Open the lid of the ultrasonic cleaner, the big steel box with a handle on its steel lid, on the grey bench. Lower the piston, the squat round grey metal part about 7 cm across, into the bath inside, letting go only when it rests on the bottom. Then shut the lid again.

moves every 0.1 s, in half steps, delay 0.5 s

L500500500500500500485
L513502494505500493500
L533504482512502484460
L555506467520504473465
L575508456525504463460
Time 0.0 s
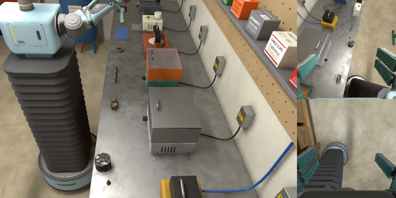C542 R313688387500600500400500494120e309649443 L457605478514573433405491469120e467601559

L586512450530504458471
L588514450531504454462
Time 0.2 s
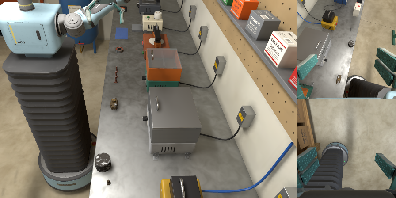C542 R313688387500600500400500494120e309649443 L457605478515573434405491469118e467601559

L590518452533502452500
L589526454533502450500
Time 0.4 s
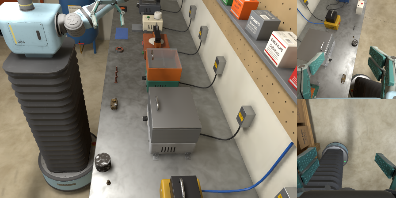C542 R313688387500600500400500494120e309649443 L461606475519576438405500470087e467599557

L583532457531500450500
L576538460529500450500
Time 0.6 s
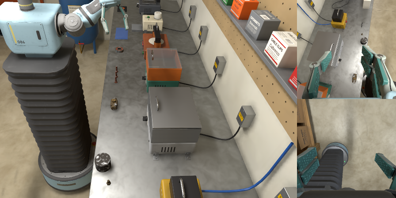C542 R313688387500600500400500494120e309649443 L470607470529579446405516473060e466593553

L568540465527500453500
L552536473520500460500
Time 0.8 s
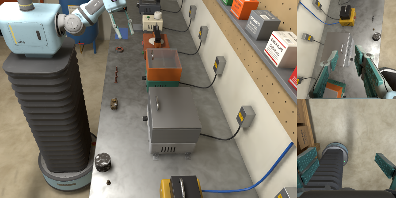C542 R313688386500600500400500494120e309649444 L480609465540580455409534478031e465588547

L530522486512500475500
L513508496504500488500
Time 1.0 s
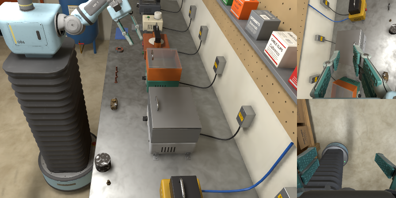C542 R313688386500600500400500494120e309649444 L489612460553577465416551484030e465584539

hold
hold
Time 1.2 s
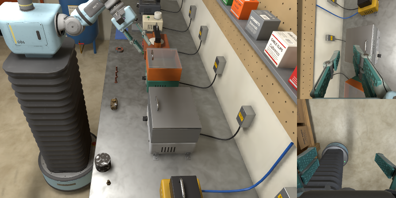C542 R313688386500600500400500494120e309649444 L497616456566570474426567491030e466583532

hold
hold
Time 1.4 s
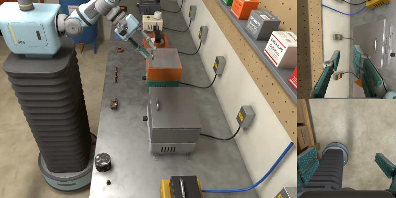C542 R313688386500600500400500494120e309649444 L502620453575563479435576495030e468583526

L500502498
R500506500e500506500 L500508498e498504498
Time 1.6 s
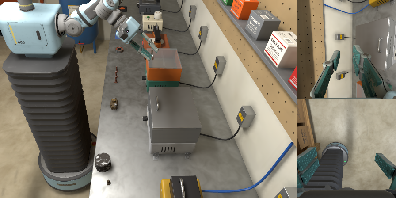C542 R313688386500600500400500494120e310649443 L503621453576561480437577496030e468584525

R500516500e500516500 L500516500e498514498
R500526502e500528500 L500526502e498526500
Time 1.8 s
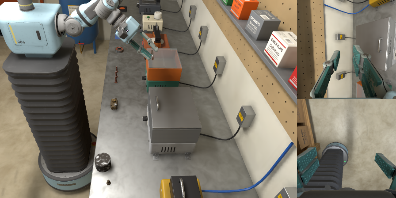C542 R313688387500600500400500494120e310649443 L503620454576561479437577496030e468584525

R500534502e500538500 L500534502e498536502
R500544500e500544500 L500544502e500544500
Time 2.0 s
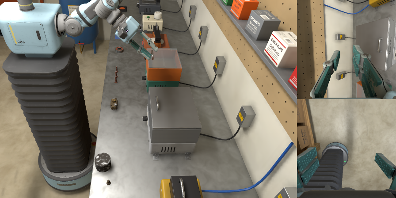C542 R313688387500600500400500494120e309649443 L503620453576561479437577496030e468584525

R500554500e500550500 L500552500e504550499
R500550500e500546502 L500548500e502546498
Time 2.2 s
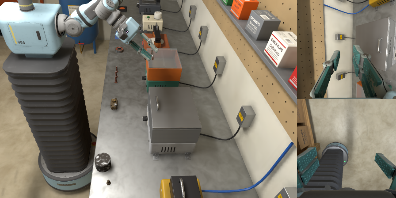C542 R313689386500600500400500494120e309649443 L503622453576561479437577496030e468584524

R500544500e500544500 L500544500e500542498
R500540500e500542500 L500542502e498542500
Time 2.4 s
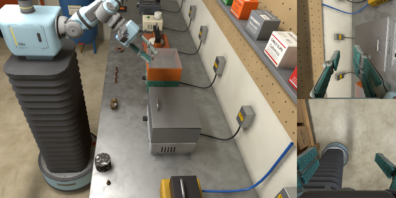C542 R313692387500600500400500494120e309652444 L503625453576561479437577496030e469587524

R498544500e500544500 L500544502e500544500
R498544502e500544500 L498542502e498542500
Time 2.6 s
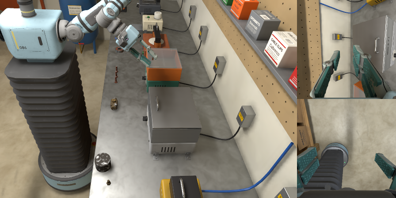C542 R313698387500600500400500494120e309657444 L503630453576561479437577496030e469592525

R500540500e500542500 L500540500e498538500
R500542500e500542500 L500542500e500542500
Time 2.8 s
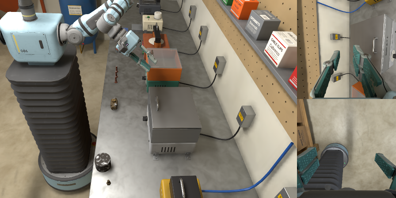C542 R313703387500600500400500494120e309662444 L503636453576561479437577496030e470598524

R500540500e500542500 L500540500e498540500
R500540500e500542500 L500540500e498540500
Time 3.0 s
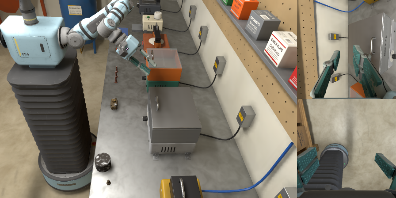C542 R313708386500600500400500494120e309667444 L503641453576561479437577496030e469602524

R500540500e500542500 L500542502e500542500
R500542502e500542500 L500542502e500542500
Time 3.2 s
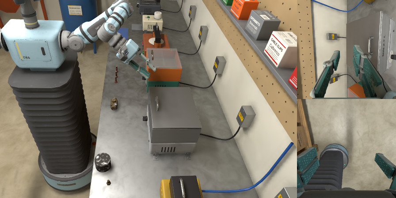C542 R313712387500600500400500494120e309672444 L503645453576561479437577496030e469607524

R500542502e500542500 L500540500e498540500
R500542500e500542500 L500540500e498540500
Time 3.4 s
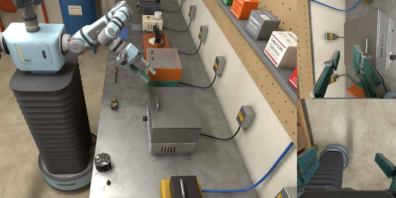C542 R313717386500600500400500494120e309676444 L503650453576561479437577496030e470612524

R500544500e500542500 L500544500e500544500
R500542500e500542500 L500544500e500542500
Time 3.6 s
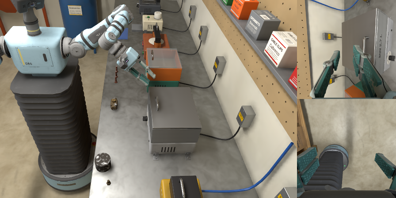C542 R313721386500600500400500494120e309681444 L503654453576561479437577496030e469616524

R500540500e500542500 L500540500e498540500
R500538500e500542500 L498538502e496538499
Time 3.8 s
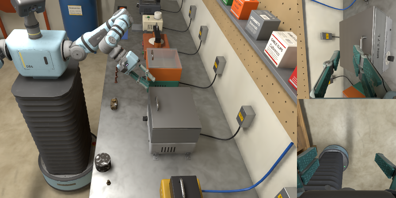C542 R313726387500600500400500494120e309685444 L503659453576561479437577496030e470621524

R500532500e500538498 L498530502e494534501
R500520500e500526498 L500520500e494524501
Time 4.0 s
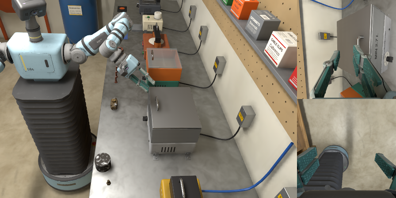C542 R313731387500600500400500494120e309690444 L503663453576561479437577496030e469625524

R498510502 L500510500
hold
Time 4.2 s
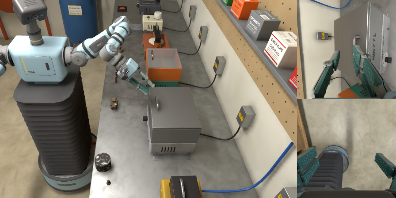C542 R313735386500600500400500494120e309695444 L503668453576561479437577496030e469630524

hold
R500502500
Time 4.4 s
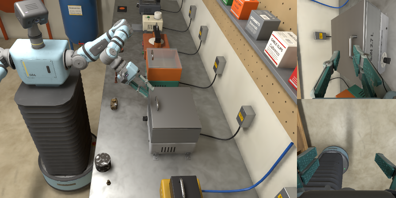C542 R313739386500600500400500494120e309699444 L503672453576561479437577496030e469634524

hold
L500502500
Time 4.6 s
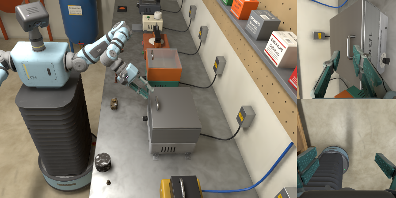C542 R313741387500600500400500494120e310702443 L503674453576561479437577496030e468637525

L510510499
L525522495
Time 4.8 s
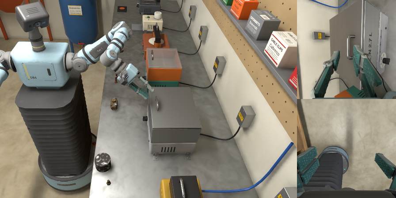C542 R313741387500600500400500494120e309703443 L503674453576561479437577496030e468637525

L535530493
L537532493502498498500
L533528493
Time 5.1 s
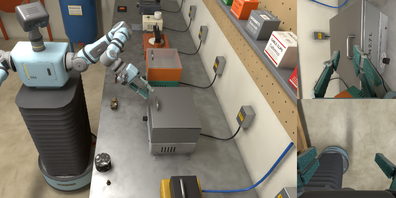C542 R313741387500600500400500494120e309702443 L503674453576561479437577496030e468637525

L525520494500500498500
L517512494
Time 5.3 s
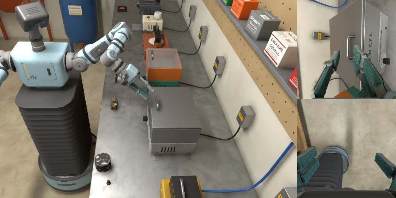C542 R313741387500600500400500494120e309702443 L504674453576561479437577496030e469639525

L508508497
hold
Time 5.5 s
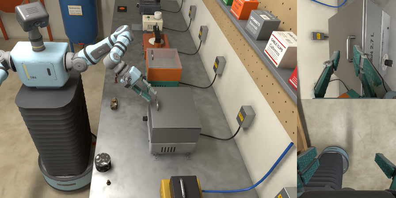C542 R313741387500600500400500494120e309702443 L508677452576562479436577496030e472643524

hold
hold
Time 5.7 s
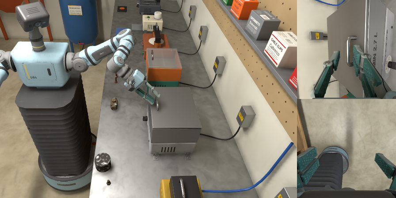C542 R313741386500600500400500494120e309702443 L512681452576561480437577496030e475646523

L500500500500500500477
hold
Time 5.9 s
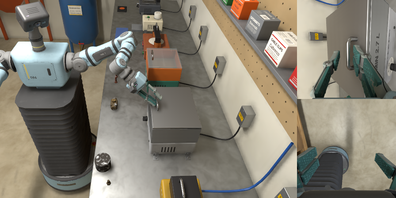C542 R313741386500600500400500494120e309702443 L514682451577561480437578496030e476649522

hold
hold
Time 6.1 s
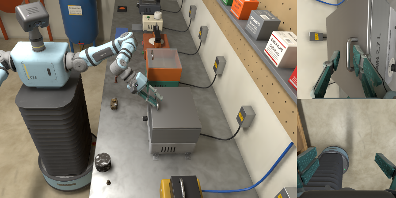C542 R313741387500600500400500494120e309702443 L514683451577561480437578496030e476649522

hold
hold
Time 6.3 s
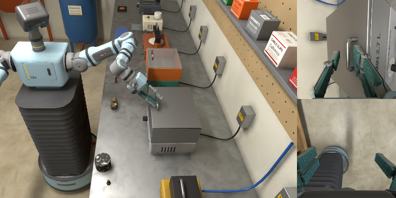C542 R313741387500600500400500494120e309702443 L514683451577561480437578496030e476649522

L502500500498498500497
L502500500498498500497
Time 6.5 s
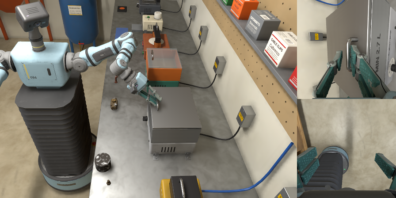C542 R313741387500600500400500494120e309702443 L514683451577561480437578497011e476649522

hold
L502500500498498500497
L502500500498498500497
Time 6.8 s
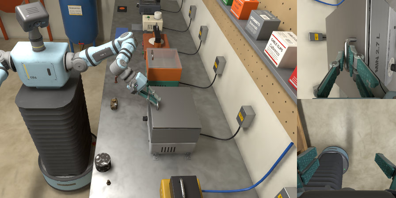C542 R313741386500600500400500494120e309702443 L514683451576561480437578497009e476649522

L502500500498498500497
L502500500498498500497
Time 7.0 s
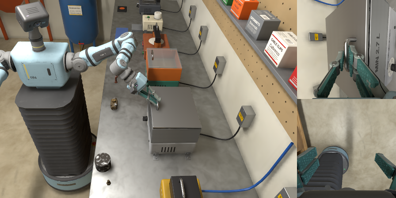C542 R313741387500600500400500494120e309702443 L514683451576561480437578497009e476649522

L502500500498498500497
L502500502498498500497
L502500502498498500497
L502500500498498500497
L502500500498498500497
hold
L504494501498498500497
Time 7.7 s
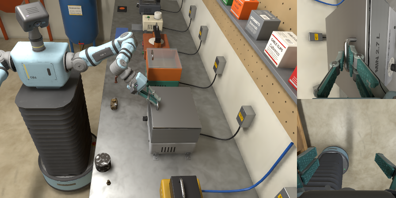C542 R313741387500600500400500494120e309703443 L514683451576561480437578497009e476649522

L508478501497498504497
L514458502497498508497
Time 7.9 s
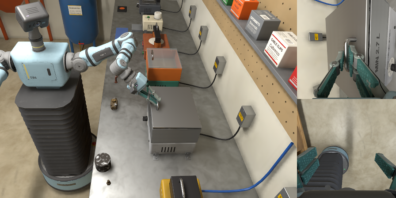C542 R313741386500600500400500494120e309703443 L514683451576561480437578497009e476650522

L524438503497498510500
L532428505497498508500
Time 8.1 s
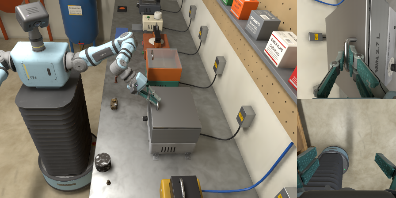C542 R313741387500600500400500494120e309703443 L514683451576561480437578497009e476649522

L542424504497496508500
L550428505497496508513
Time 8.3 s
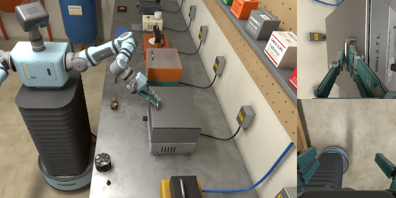C542 R313741386500600500400500494120e309703443 L514683451576562480437577497009e476649522

L558432504497496506500
L560436505497496504500
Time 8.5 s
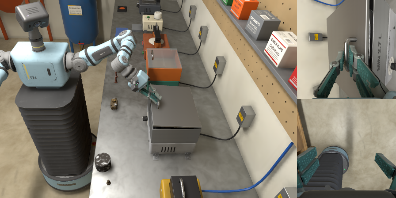C542 R313741386500600500400500494120e309703443 L515679451574565479434575497009e474646523

L556444504498498502500
L540456504
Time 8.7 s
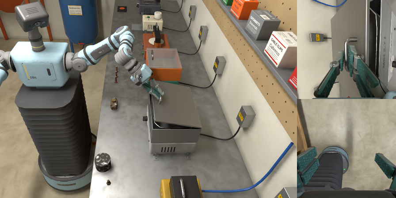C542 R313741386500600500400500494120e309703443 L517671451570568479430572498009e471641523

L508458503497500495500
L473456502495502493500
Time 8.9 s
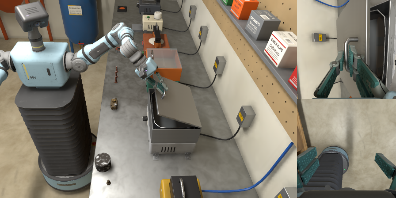C542 R313741386500600500400500494120e309703443 L522664451567571478427569497014e468636520

L451448501495504493500
L442450498495504495500
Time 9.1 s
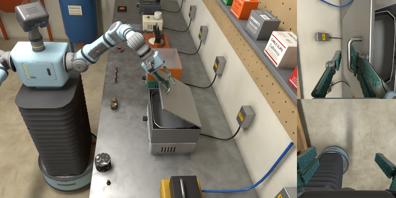C542 R313741386500600500400500494120e309703443 L528657452565573478425566496023e465634515

L435474489
L436504483
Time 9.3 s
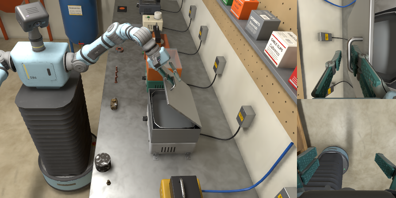C542 R313741386500600500400500494120e309703443 L532652452564573478424565496023e463633510

L443532478499502504500
L451550477499502508500
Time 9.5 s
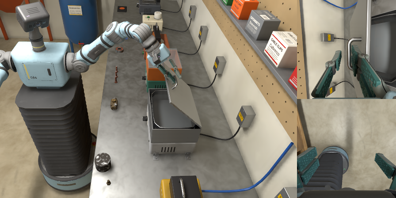C542 R313741386500600500400500494120e309703443 L530648452566572476426567496023e462631512

L467564479501500508500
L488568482
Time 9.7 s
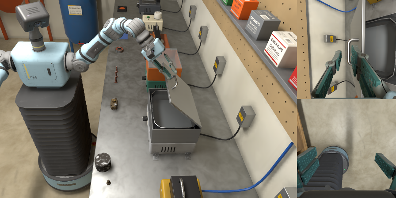C542 R313741387500600500400500494120e309703443 L524642452567570474427568495023e459628514

L520560485502500502500
L550542489500502498500
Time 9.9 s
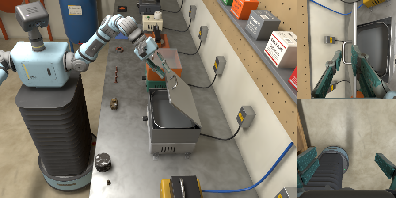C542 R313741387500600500400500494120e309703443 L517642450567569474428569495023e456626516

L572512494497504492500
L581480497496504485500
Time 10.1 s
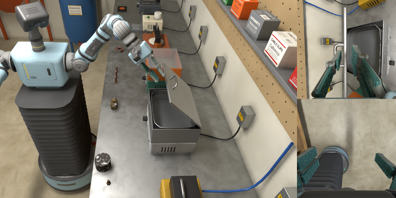C542 R313741386500600500400500494120e309703443 L512647447566570473426568495023e456625517

L583454500495504481500
L583442502493506479500
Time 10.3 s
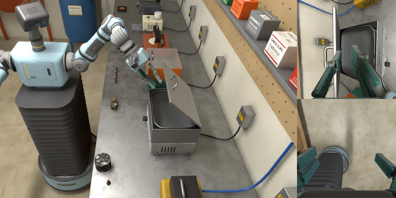C542 R313741387500600500400500494120e309703443 L510654445565571474426567495023e458627517

L588442505491506477500
L590454505491506477500
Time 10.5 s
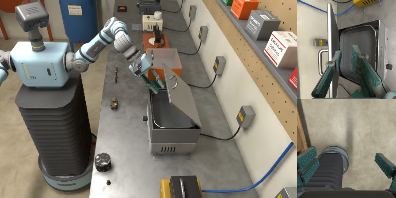C542 R313741386500600500400500494120e309703443 L515659444566571474426567496023e461630516

L594464507489506476500
L588476507489504478500
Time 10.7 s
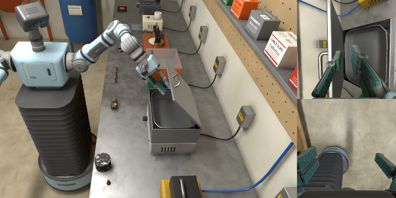C542 R313741386500600500400500494120e309703443 L524657444568568472429570496022e464632514

L576486509491502480500
L555492508492502485500
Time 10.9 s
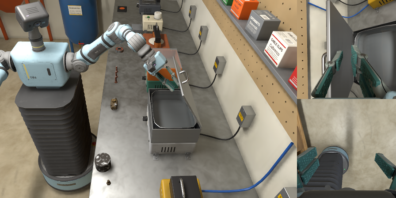C542 R313741387500600500400500494120e309703443 L532651444572562469433574496021e464633512

L530496504
L510496501
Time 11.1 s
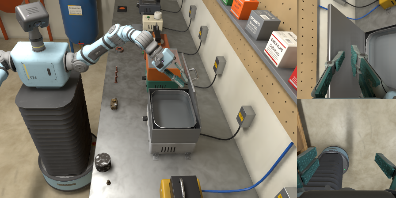C542 R313741386500600500400500494120e309703443 L542647444575556465439579495020e466635510

hold
L500498500500498498500
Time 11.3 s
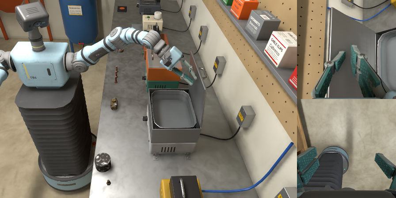C542 R313741386500600500400500494120e309703443 L551644445578549461444583493020e467638508

hold
hold
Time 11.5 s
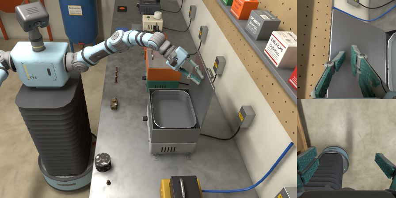C542 R313741386500600500400500494120e309703443 L557644446580544459449585492020e469641506

L484514486501504506500
L462530468500508514511
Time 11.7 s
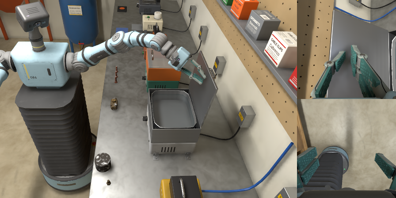C542 R313741386500600500400500494120e309703443 L558643446580543459449586491020e469641506

L444544454501512522500
L431552444502514527525
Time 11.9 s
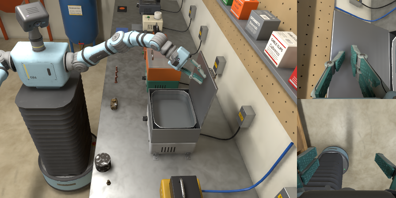C542 R313741387500600500400500494120e309703443 L558643446581543459450586491020e469641506

L422558440502516531500
R500500500 L421560442500518530516
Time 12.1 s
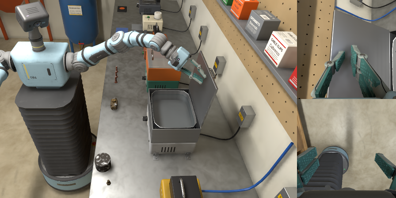C542 R313741387500600500400500494120e309703443 L558643446581542460450586491021e469641506

L421560446500518530500
L419564448500518530520
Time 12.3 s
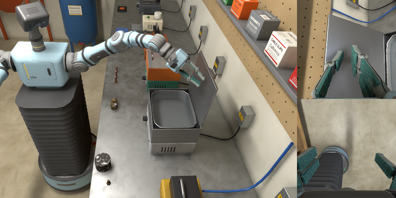C542 R313741387500600500400500494120e309703443 L554646443578546458446584492022e469640506

L416564452500518530500
L412566451500520530519
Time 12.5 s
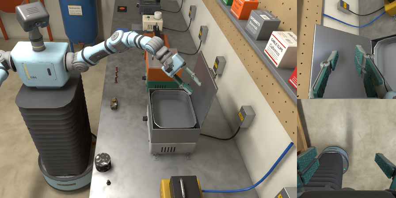C542 R313741387500600500400500494120e309703443 L548652437571553455438579495046e468640505

L413564457500520530500
L413566461500518530520
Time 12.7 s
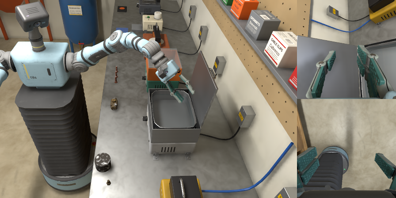C542 R313741386500600500400500494120e309703443 L539658430563560451430572499056e467639504

L414568467500518530500
L411570473500518530514
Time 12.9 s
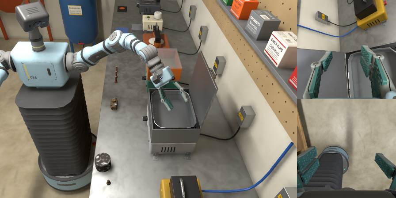C542 R313741387500600500400500494120e310703443 L531664425553566448424564503070e467639503

L412568479500518530500
L409570483500518530500
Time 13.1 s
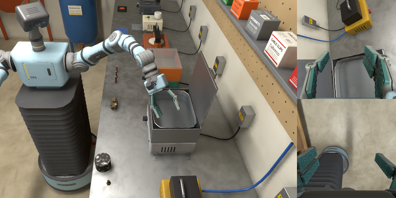C542 R313741387500600500400500494120e310703443 L522671419543571444418556508083e466639502

L409572489500518528500
L410570495500516526500
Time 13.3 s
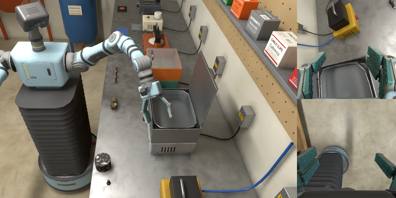C542 R313741386500600500400500494120e310703443 L513678415532575442413547513096e466639501

L409568501500514526500
L406570507500514526500
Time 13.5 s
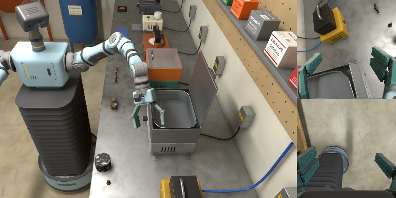C542 R313741387500600500400500494120e310703443 L504686412521578441410538519109e467640500

L411566512499514524500
L417560514499512522500
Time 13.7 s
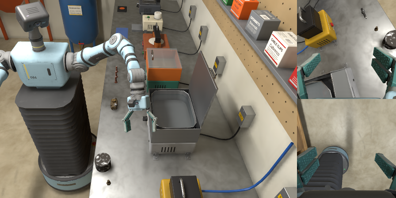C542 R313741387500600500400500494120e310703443 L495693409509579440407529524110e467641500

L435548515499508518500
L452534513500506514500
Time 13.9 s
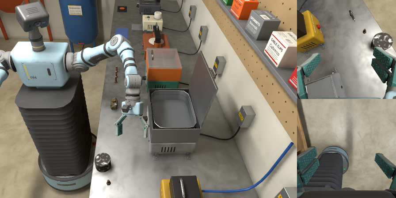C542 R313741386500600500400500494120e310703443 L485700408499580440407521529110e468643499

L475518508
hold
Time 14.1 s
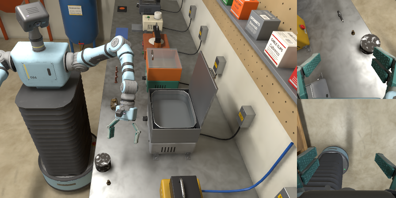C542 R313741387500600500400500494120e310703443 L476708409490580440406513533110e469644499

hold
L500498502
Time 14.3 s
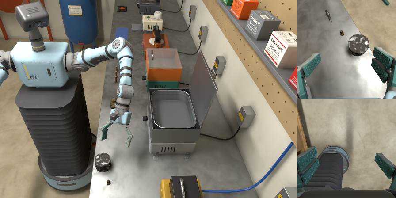C542 R313741387500600500400500494120e310703443 L467714410482578441407506537110e470646499

hold
hold
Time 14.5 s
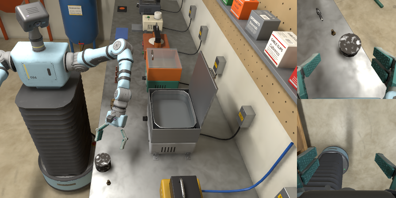C542 R313741387500600500400500494120e310703443 L462718411477577441408502538110e471647499

L494516487504500501500
L488532474506500499500
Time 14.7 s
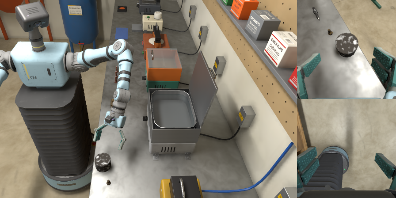C542 R313741387500600500400500494120e310703443 L461719411476577441408501539110e471648499

L483546463505500497500
L481550461502500498500
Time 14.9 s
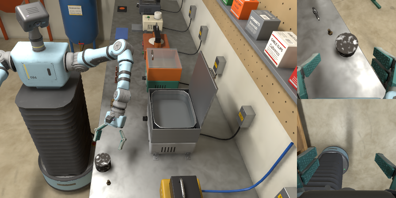C542 R313741387500600500400500494120e309703443 L461719411475577441408500539110e471648499

L483550463
L486546470500498498500
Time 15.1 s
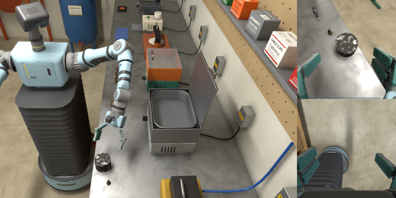C542 R313741387500600500400500494120e309703443 L461719412475577441408500539110e471648499

L489536476
L492524485498500500460
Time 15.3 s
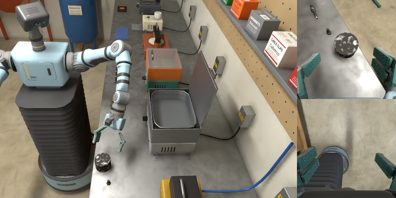C542 R313741387500600500400500494120e310703443 L459722409475578443408499539110e468647493

L495512491498500500460
L499506496498500500460
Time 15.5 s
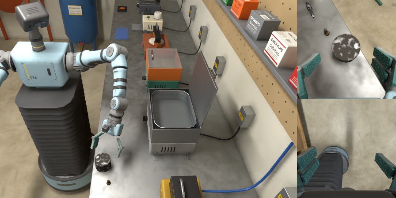C542 R313741386500600500400500494120e309703444 L457728405476579444408499539110e464647485

L500502500500500500460
L500500500500500500460
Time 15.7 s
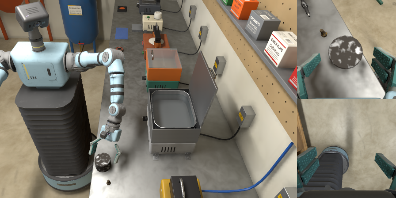C542 R313741386500600500400500494120e310703443 L456733401476580445408500539110e461649479

L498500500500500500490
L498500500500500502490
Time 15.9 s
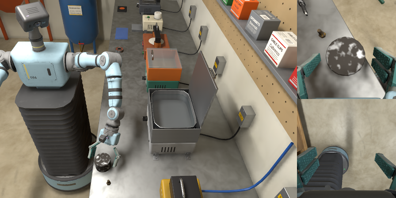C542 R313741386500600500400500494120e310703443 L455736399477580444408500538108e459651476

L500500500500500502490
hold
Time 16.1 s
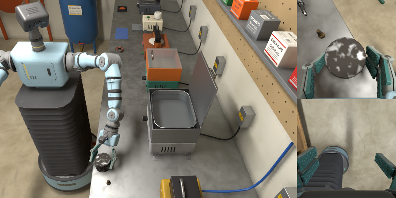C542 R313741386500600500400500494120e310703443 L455737398477580444408500538075e459651475

L500500500500500500500
hold
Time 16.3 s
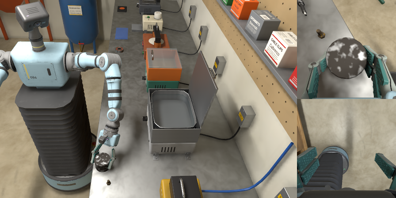C542 R313741387500600500400500494120e309703443 L455737399477580444408500538071e458651475

hold
hold
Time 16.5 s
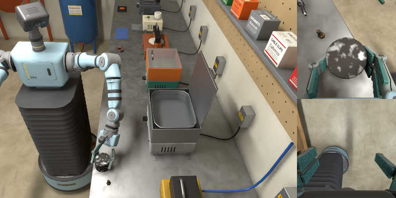C542 R313741387500600500400500494120e309703443 L455737398477579444408500538071e458651475

hold
L501480504
L507458507
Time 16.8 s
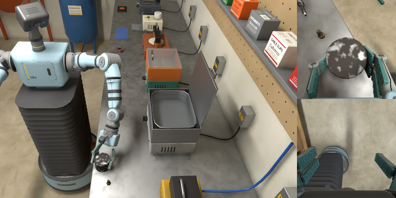C542 R313741387500600500400500494120e309703443 L455737398477579444408500538071e459651475

L523432509500496500500
L539414512500492500500
L553410514500488502500
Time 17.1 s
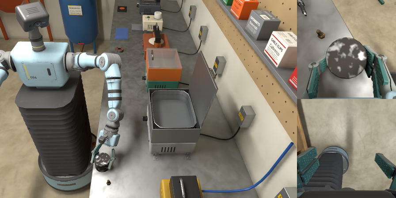C542 R313741387500600500400500494120e309703443 L455737398477579444408500538071e459651475

L562408517500486502500
L568412520500486500500
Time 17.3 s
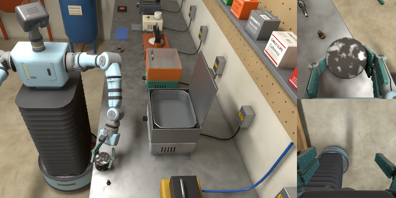C542 R313741386500600500400500494120e309703443 L455734399477579444408500538071e459650476

L572414522500484498500
L571418524498482498500
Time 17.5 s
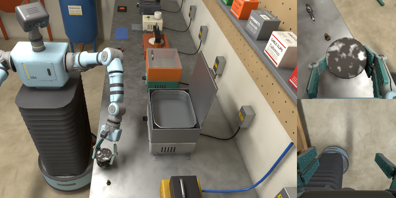C542 R313741386500600500400500494120e309702443 L458727400477579443407500537071e461647480

L573420529498482498500
L574424533498480498500
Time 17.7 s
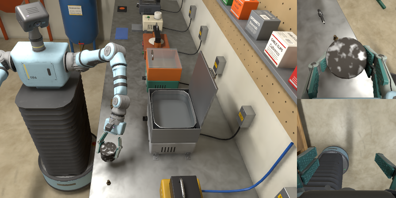C542 R313741387500600500400500494120e309702443 L464717402479579442406499533071e463645486

L577426537498480498500
L579432542498478498500
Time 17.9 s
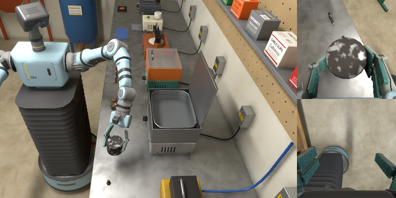C542 R313741386500600500400500494120e309702443 L471708404481579441404498528071e465644492

L583438544498478498500
L586450549500476498500
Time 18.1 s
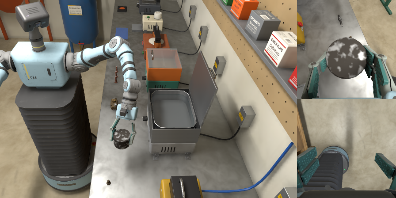C542 R313741386500600500400500494120e309702443 L479700407485578440402499522071e467643497

L587460553500476498500
L589482557500476498500
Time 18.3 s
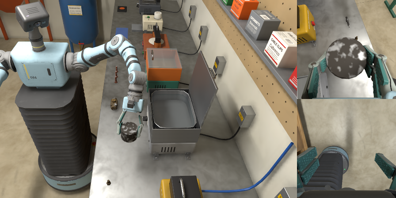C542 R313741386500600500400500494120e309702443 L487692411490578438401499515071e469643501

L592502560500476498500
L587524557502476498500
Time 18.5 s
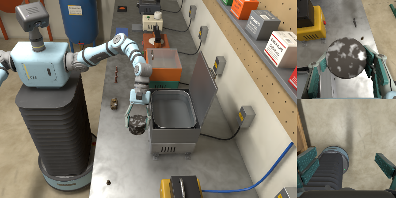C542 R313741386500600500400500494120e309702443 L495685415495577437400499508071e470643504

L577534553504478499500
L561532543504482499500
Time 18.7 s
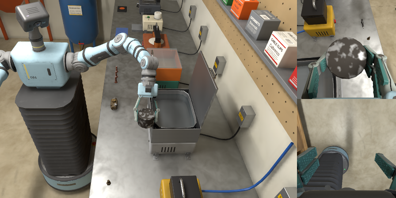C542 R313741387500600500400500494120e309702443 L504681421499577437400499500071e471644507

L540524530504488499500
L520512517
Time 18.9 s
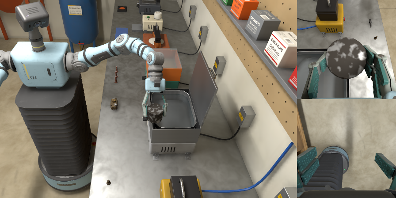C542 R313741386500600500400500494120e309702443 L514679427505577436400499492071e473646509

hold
hold
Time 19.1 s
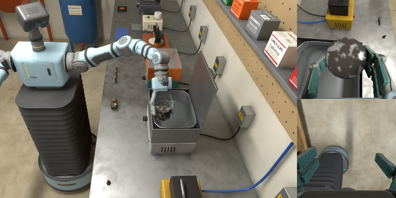C542 R313741387500600500400500494120e309702443 L523683433510577437401499484071e475649511

hold
hold
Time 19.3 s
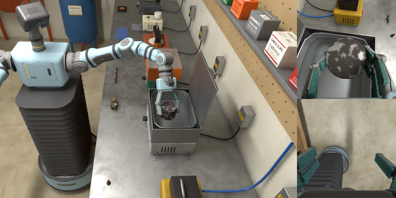C542 R313741387500600500400500494120e309703443 L528686437513578439402499478071e477653512

hold
hold
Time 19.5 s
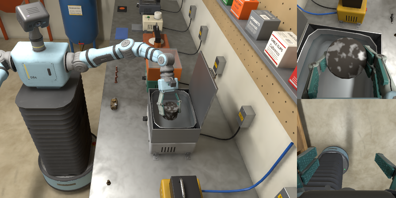C542 R313741386500600500400500494120e309703443 L530688438514579440403500477071e478654512

L498496502
hold
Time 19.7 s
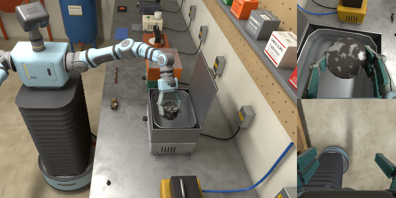C542 R313741387500600500400500494120e309703443 L530687438514579440403500477071e478654512

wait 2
L505512505500498500500
L513530508
L519544511502498500500
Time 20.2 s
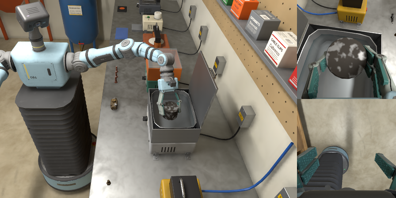C542 R313741386500600500400500494120e309703443 L530687438514579440403500477071e478654512

L523552511502498500500
L523556511
L520554513
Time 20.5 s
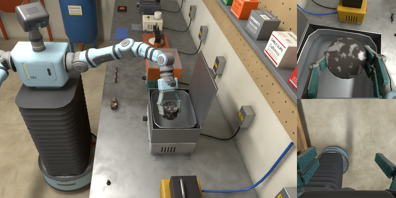C542 R313741386500600500400500494120e310703443 L530688438514579440403500477071e478654512

L517544510
L511532508
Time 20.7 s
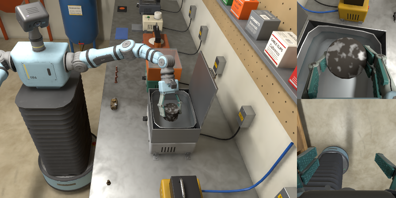C542 R313741386500600500400500494120e309703443 L532692439514579440403500476071e479656513

L505516505
hold
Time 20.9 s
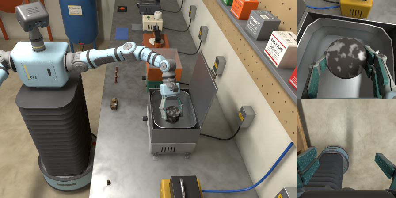C542 R313741387500600500400500494120e309703443 L534698440515579441403500476071e480659513

L498500500500498500500
L498500500
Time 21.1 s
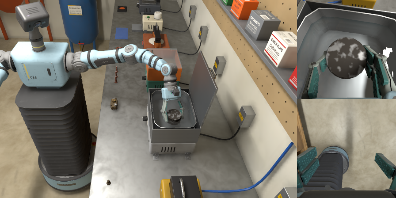C542 R313741386500600500400500494120e309703443 L537704442515579441403500476071e481662514

hold
hold
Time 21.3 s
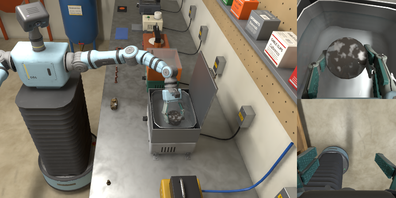C542 R313741387500600500400500494120e309703443 L538707442515579441403500475071e482664513

L500504500
L500508500
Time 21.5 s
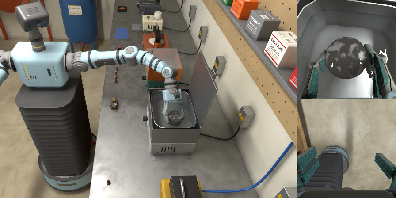C542 R313741387500600500400500494120e309703443 L538707442515579441403500475071e482665514

L500510500
L498510500
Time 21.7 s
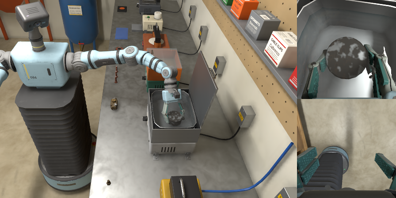C542 R313741387500600500400500494120e309703443 L538707442515579441403500475071e482665514

L498512500
L500512500
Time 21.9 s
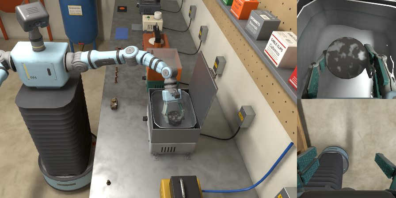C542 R313741387500600500400500494120e309703443 L538707442515579441403500475071e482665514

L500500500
hold
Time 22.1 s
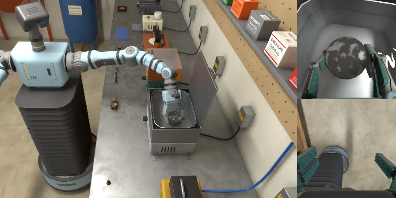C542 R313741387500600500400500494120e309703443 L538708442515579441403500475071e482666514

hold
hold
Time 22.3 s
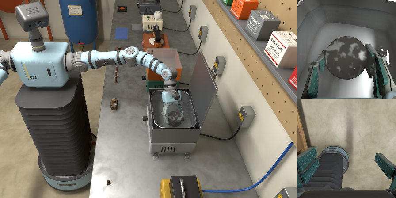C542 R313741387500600500400500494120e309703443 L538709442516579441403500474071e482666515

hold
hold
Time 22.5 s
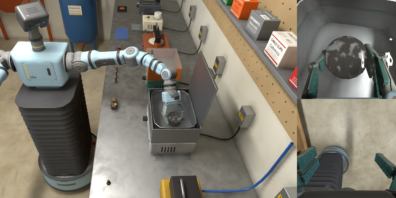C542 R313741387500600500400500494120e309702443 L537709442516579440403500474071e482667515

L500500502500500500525
hold
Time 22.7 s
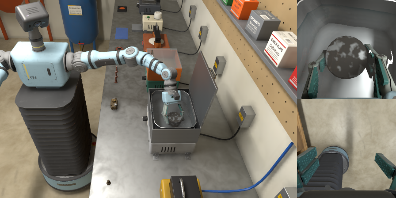C542 R313741387500600500400500494120e309703443 L538709442516579441403500474071e482666514

hold
hold
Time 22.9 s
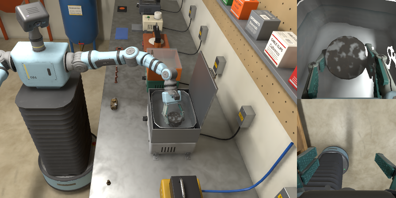C542 R313741387500600500400500494120e309703443 L538709442516579441403500475071e482666514

hold
hold
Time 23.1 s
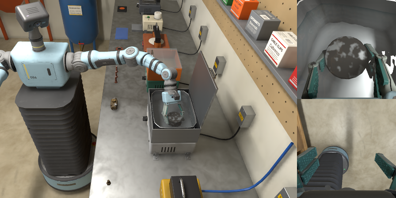C542 R313741387500600500400500494120e309703443 L538709442515579441403500475071e482666514

L499478508
L499456518502500500500
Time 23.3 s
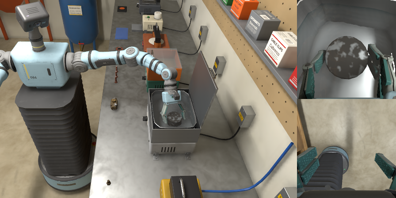C542 R313741387500600500400500494120e309703443 L538709442515579441403500475093e482667515

L496436526
L494424527
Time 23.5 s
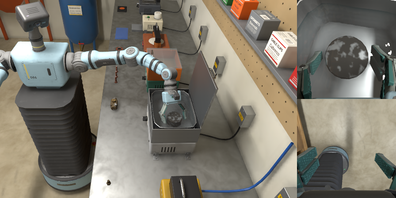C542 R313741387500600500400500494120e309703443 L538709442515579441403500475096e482667515

L496414528503498494500
L496412526506496489500
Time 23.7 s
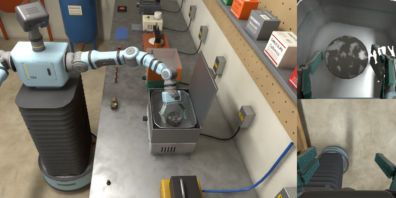C542 R313741387500600500400500494120e309703443 L538709443515579441403500475096e482667515

L499406522509494479500
L503398523514492470506
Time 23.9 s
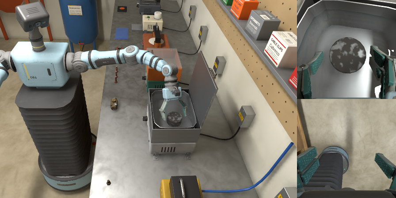C542 R313741386500600500400500494120e309703443 L538703445515580441403500475096e482665516

L506398525518492462500
L506398525520492458513
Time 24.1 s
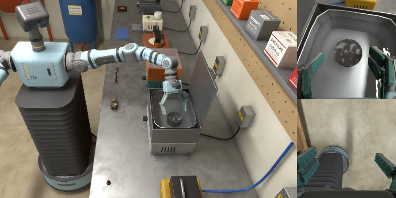C542 R313741387500600500400500494120e309702443 L537695448516580441403500474096e481662517

L512398530523494455500
L516398533525498451511
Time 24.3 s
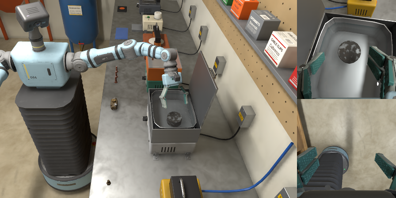C542 R313741387500600500400500494120e309702443 L537685450521580444404506473096e480658518

L523402540527502451500
L532410545527506453500
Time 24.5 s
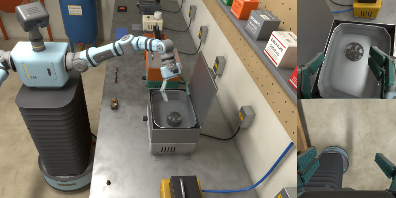C542 R313741387500600500400500494120e310702443 L538675453533580449406520471101e477652519

L548432547528508460500
L560452549527508464500
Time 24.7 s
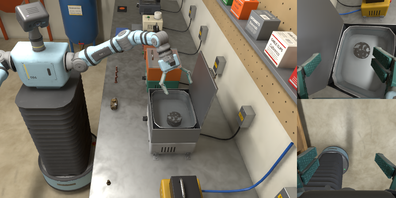C542 R313741387500600500400500494120e310703443 L538664456546577456412536470110e474645520

L559482539520506475500
L551506527512502484500
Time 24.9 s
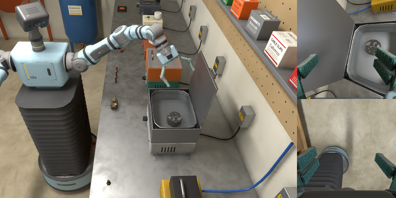C542 R313741387500600500400500494120e310703443 L540653459560571464420555475120e471640520

L532510515
L512504504503498496500
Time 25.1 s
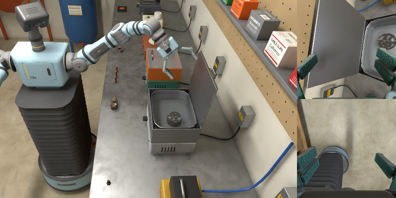C542 R313741387500600500400500494120e310703443 L544644464570564469429569484120e468637520

L500500500
hold
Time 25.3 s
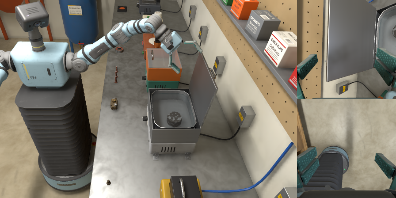C542 R313741387500600500400500494120e309703443 L550640469576559472437578493120e468637520

hold
hold
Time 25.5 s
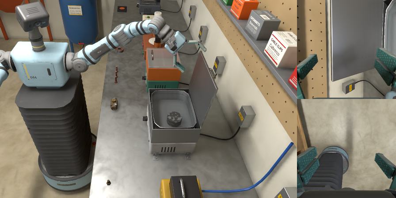C542 R313741387500600500400500494120e309703443 L555641472578557474441580496120e469638520

hold
L502502500
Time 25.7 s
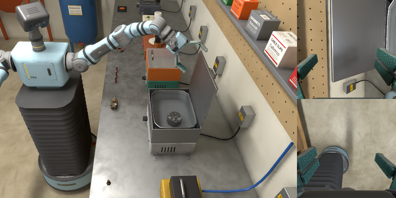C542 R313741387500600500400500494120e309703443 L556641472579556475441581496120e470639520

hold
hold
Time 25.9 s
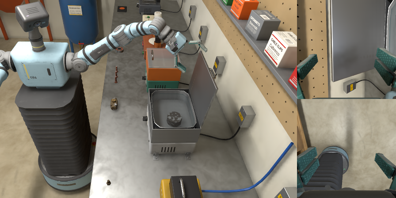C542 R313741387500600500400500494120e309703443 L555641472579556475442581496120e470639520

L500500500
hold
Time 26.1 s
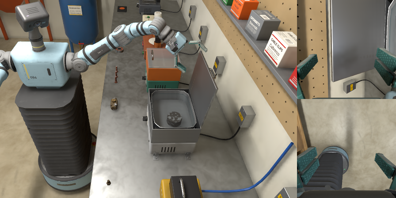C542 R313741387500600500400500494120e309703443 L555641472579556475442581496120e470639520

hold
hold
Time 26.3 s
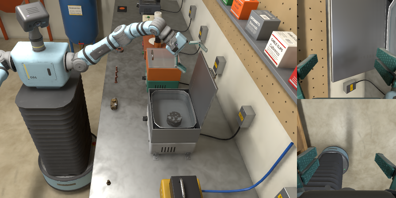C542 R313741387500600500400500494120e309703443 L556642472579556475442581496120e470639520

L517514507
L533528511500498498500
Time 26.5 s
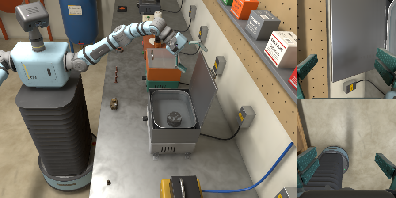C542 R313741387500600500400500494120e309703443 L556642472579556475442581496120e470639520

L537542509503496496500
L527546508507494497500
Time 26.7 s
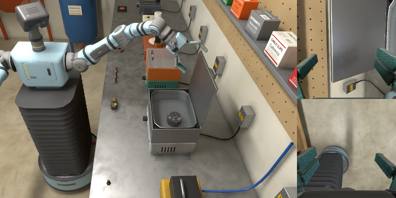C542 R313741387500600500400500494120e309703443 L556642472579556475442581496120e470639519

L494538499508490501500
L457522488507488505500
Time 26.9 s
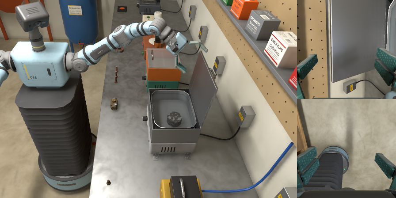C542 R313741387500600500400500494120e309703443 L556642472579556475442581496120e470639519

L432510484507488505500
L418510482507490507500
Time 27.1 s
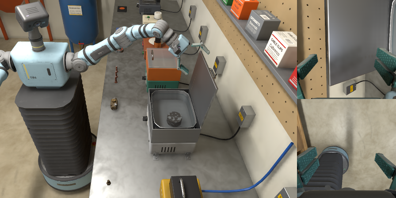C542 R313741387500600500400500494120e309703443 L560645473580555476442582496120e471641519

L413516484509490507500
L411522485509490509500
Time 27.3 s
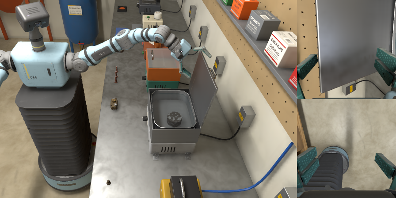C542 R313741387500600500400500494120e309703443 L563651474580556479443582497120e473644520

L411532487508492511500
L410538491507492511500
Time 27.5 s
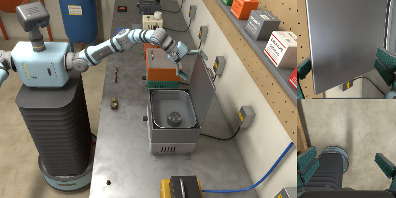C542 R313741387500600500400500494120e310702443 L557652473581557484442581496120e474645521

L414544496507492511500
L418552496506492513500
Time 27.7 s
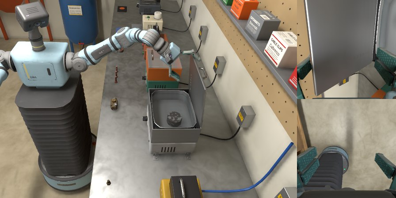C542 R313741387500600500400500494120e310703443 L548653471580559489441580496120e473644523

L422560497506494513500
L428566498506496513500
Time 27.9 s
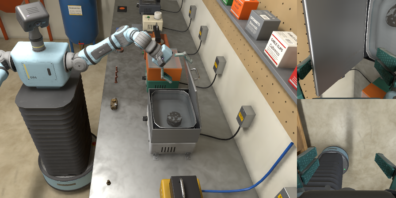C542 R313741387500600500400500494120e310703443 L539655469579561493439579496120e472642525

L436574499506496517500
L443576500503494519500
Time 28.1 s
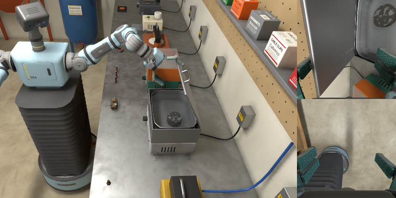C542 R313741387500600500400500494120e310703443 L529660468578563497437578496120e471642526

L451578501503496519500
L460576500504498517500
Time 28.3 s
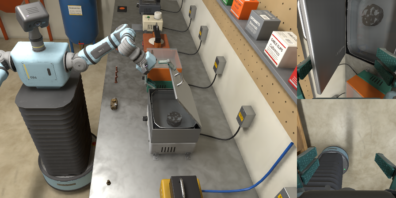C542 R313741387500600500400500494120e310702443 L521665468576565500435576495120e471641526

L470568500504498515500
L478560499502498514500
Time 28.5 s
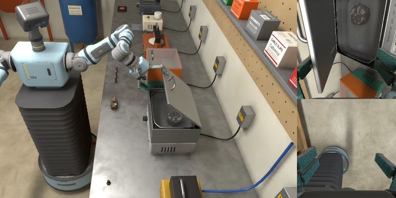C542 R313741387500600500400500494120e310702443 L513672467574568502432574496120e471642526

L484548500502498514500
L490536501503498510500
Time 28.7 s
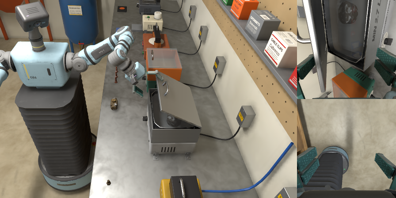C542 R313741387500600500400500494120e310702443 L507680467570572504428570495120e472643525

L494524501501498506500
L496514499499500504500
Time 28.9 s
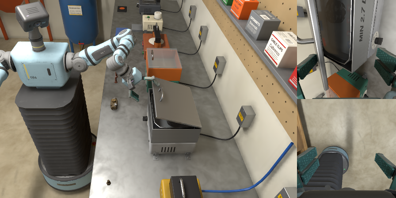C542 R313741387500600500400500494120e310703443 L504688467566575505425566496120e474646524

L498508500499500504500
L500506502
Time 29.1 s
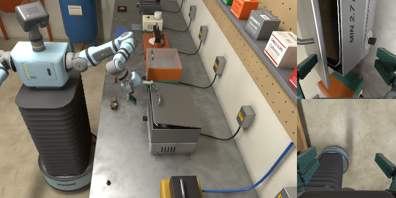C542 R313741387500600500400500494120e310703443 L502694467562578506422563495120e476649523

L500504502
L500504500500500502500
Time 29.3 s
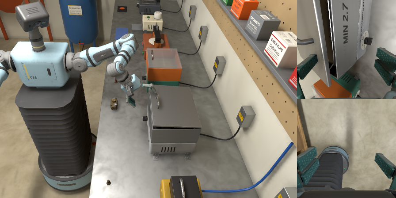C542 R313741387500600500400500494120e309703443 L501698467560580507420560495120e477652522

L500504500
L500504500
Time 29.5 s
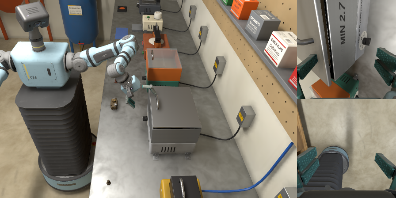C542 R313741387500600500400500494120e309703443 L501699467559580507420559495120e478653522

hold
L498504500502500502500
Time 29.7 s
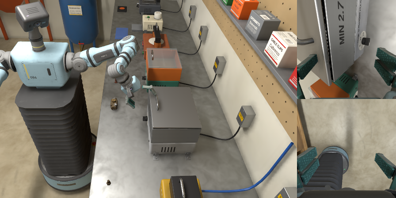C542 R313741387500600500400500494120e309703443 L501700467558581507419559495120e478654522

L498506500
L498508500
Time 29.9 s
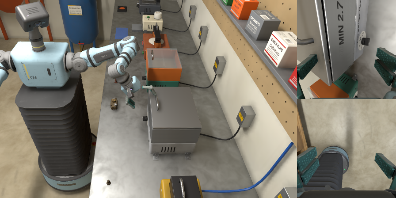C542 R313741387500600500400500494120e309703443 L501700467558581507419558495120e479655522

hold
hold
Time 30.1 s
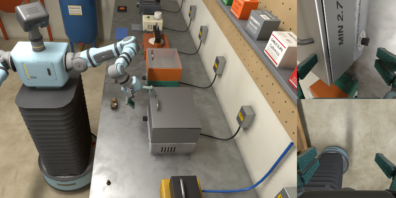C542 R313741387500600500400500494120e309703443 L501700467558581507419558495120e479655522

L490490503500502502500
L479470505498502500500
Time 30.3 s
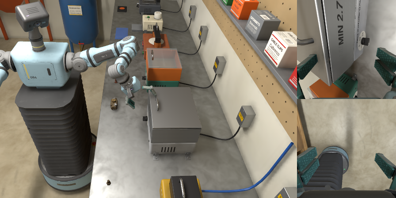C542 R313741387500600500400500494120e309703443 L501700467558581508419558495120e479655522

L471448508496502497500
L466442509497504495500
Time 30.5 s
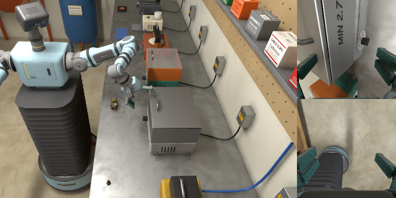C542 R313741387500600500400500494120e310703443 L501700467558581507419559495120e479654522

L469448508497504495500
L477462507498502498500
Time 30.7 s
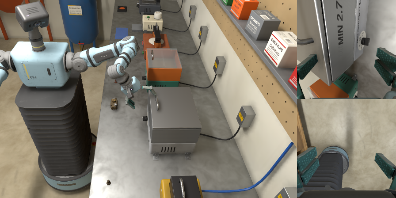C542 R313741387500600500400500494120e310703443 L500700467558581507419559495120e479654522

L490480503
L498492502500500500500
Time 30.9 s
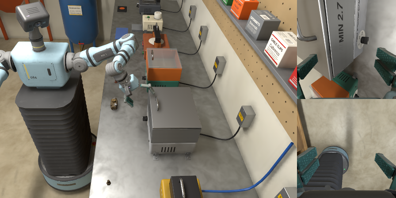C542 R313741386500600500400500494120e309703443 L498696468559580506420559495120e477651523

hold
hold
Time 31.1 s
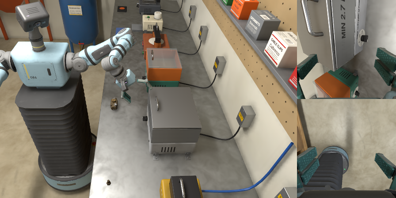C542 R313741387500600500400500494120e310702443 L494690469561579504421561496120e474645524

hold
hold
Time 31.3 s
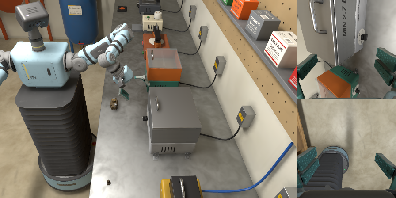C542 R313741387500600500400500494120e310702443 L492687469562579503422562496120e471640526

hold
L498498500
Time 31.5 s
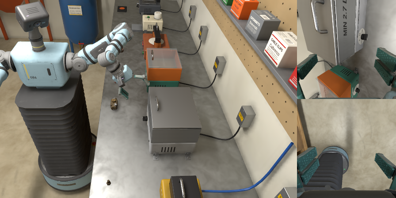C542 R313741387500600500400500494120e310703443 L492686469562579503422562496120e470639526

hold
hold
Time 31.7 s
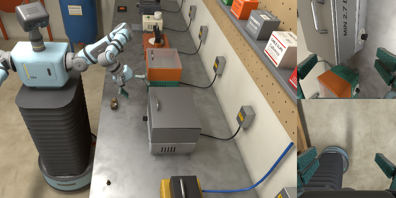C542 R313741387500600500400500494120e310703443 L492686469562579503422562496120e470639526

hold
hold
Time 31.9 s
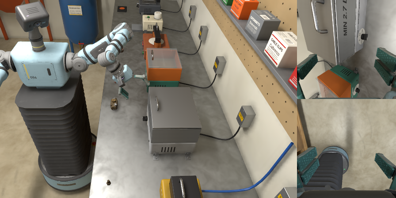C542 R313741387500600500400500494120e310703443 L492686469562579503422562496120e470639526

hold
hold
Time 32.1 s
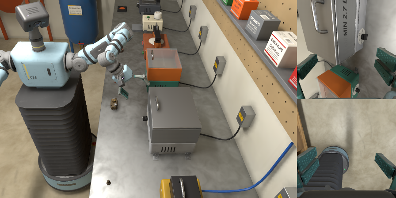C542 R313741387500600500400500494120e309703443 L492686469562579503422562496120e469639526

hold
hold
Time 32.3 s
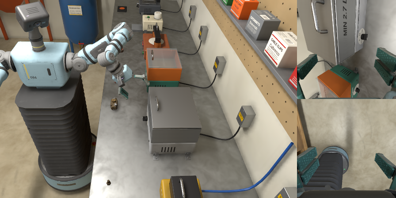C542 R313741387500600500400500494120e309703443 L492686469562579503422562496120e469639526

hold
hold
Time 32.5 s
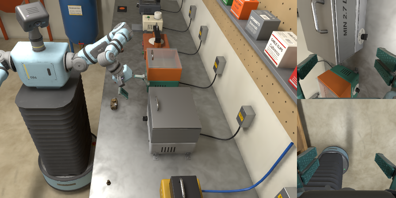C542 R313741387500600500400500494120e309703443 L492686469562579503422562496120e469639526

hold
hold
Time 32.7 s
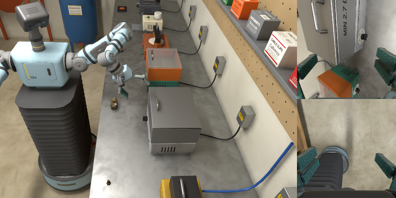C542 R313741387500600500400500494120e309703443 L492686469562579503422562496120e469639526

hold
hold
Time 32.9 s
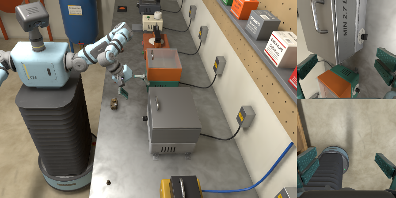C542 R313741387500600500400500494120e309703443 L492686469562579503422562496120e469639526

hold
hold
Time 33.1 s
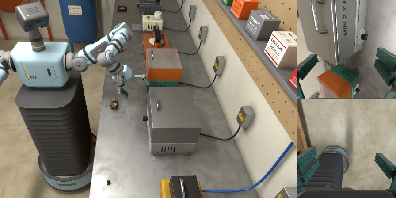C542 R313741387500600500400500494120e309703443 L492686469562579503422562496120e469639526

hold
hold
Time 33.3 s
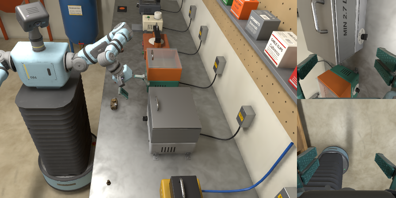C542 R313741387500600500400500494120e309703443 L492686469562579503422562496120e469639526

hold
hold
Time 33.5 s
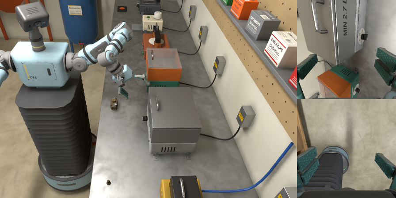C542 R313741387500600500400500494120e309703443 L492686469562579503422562496120e469639526

done
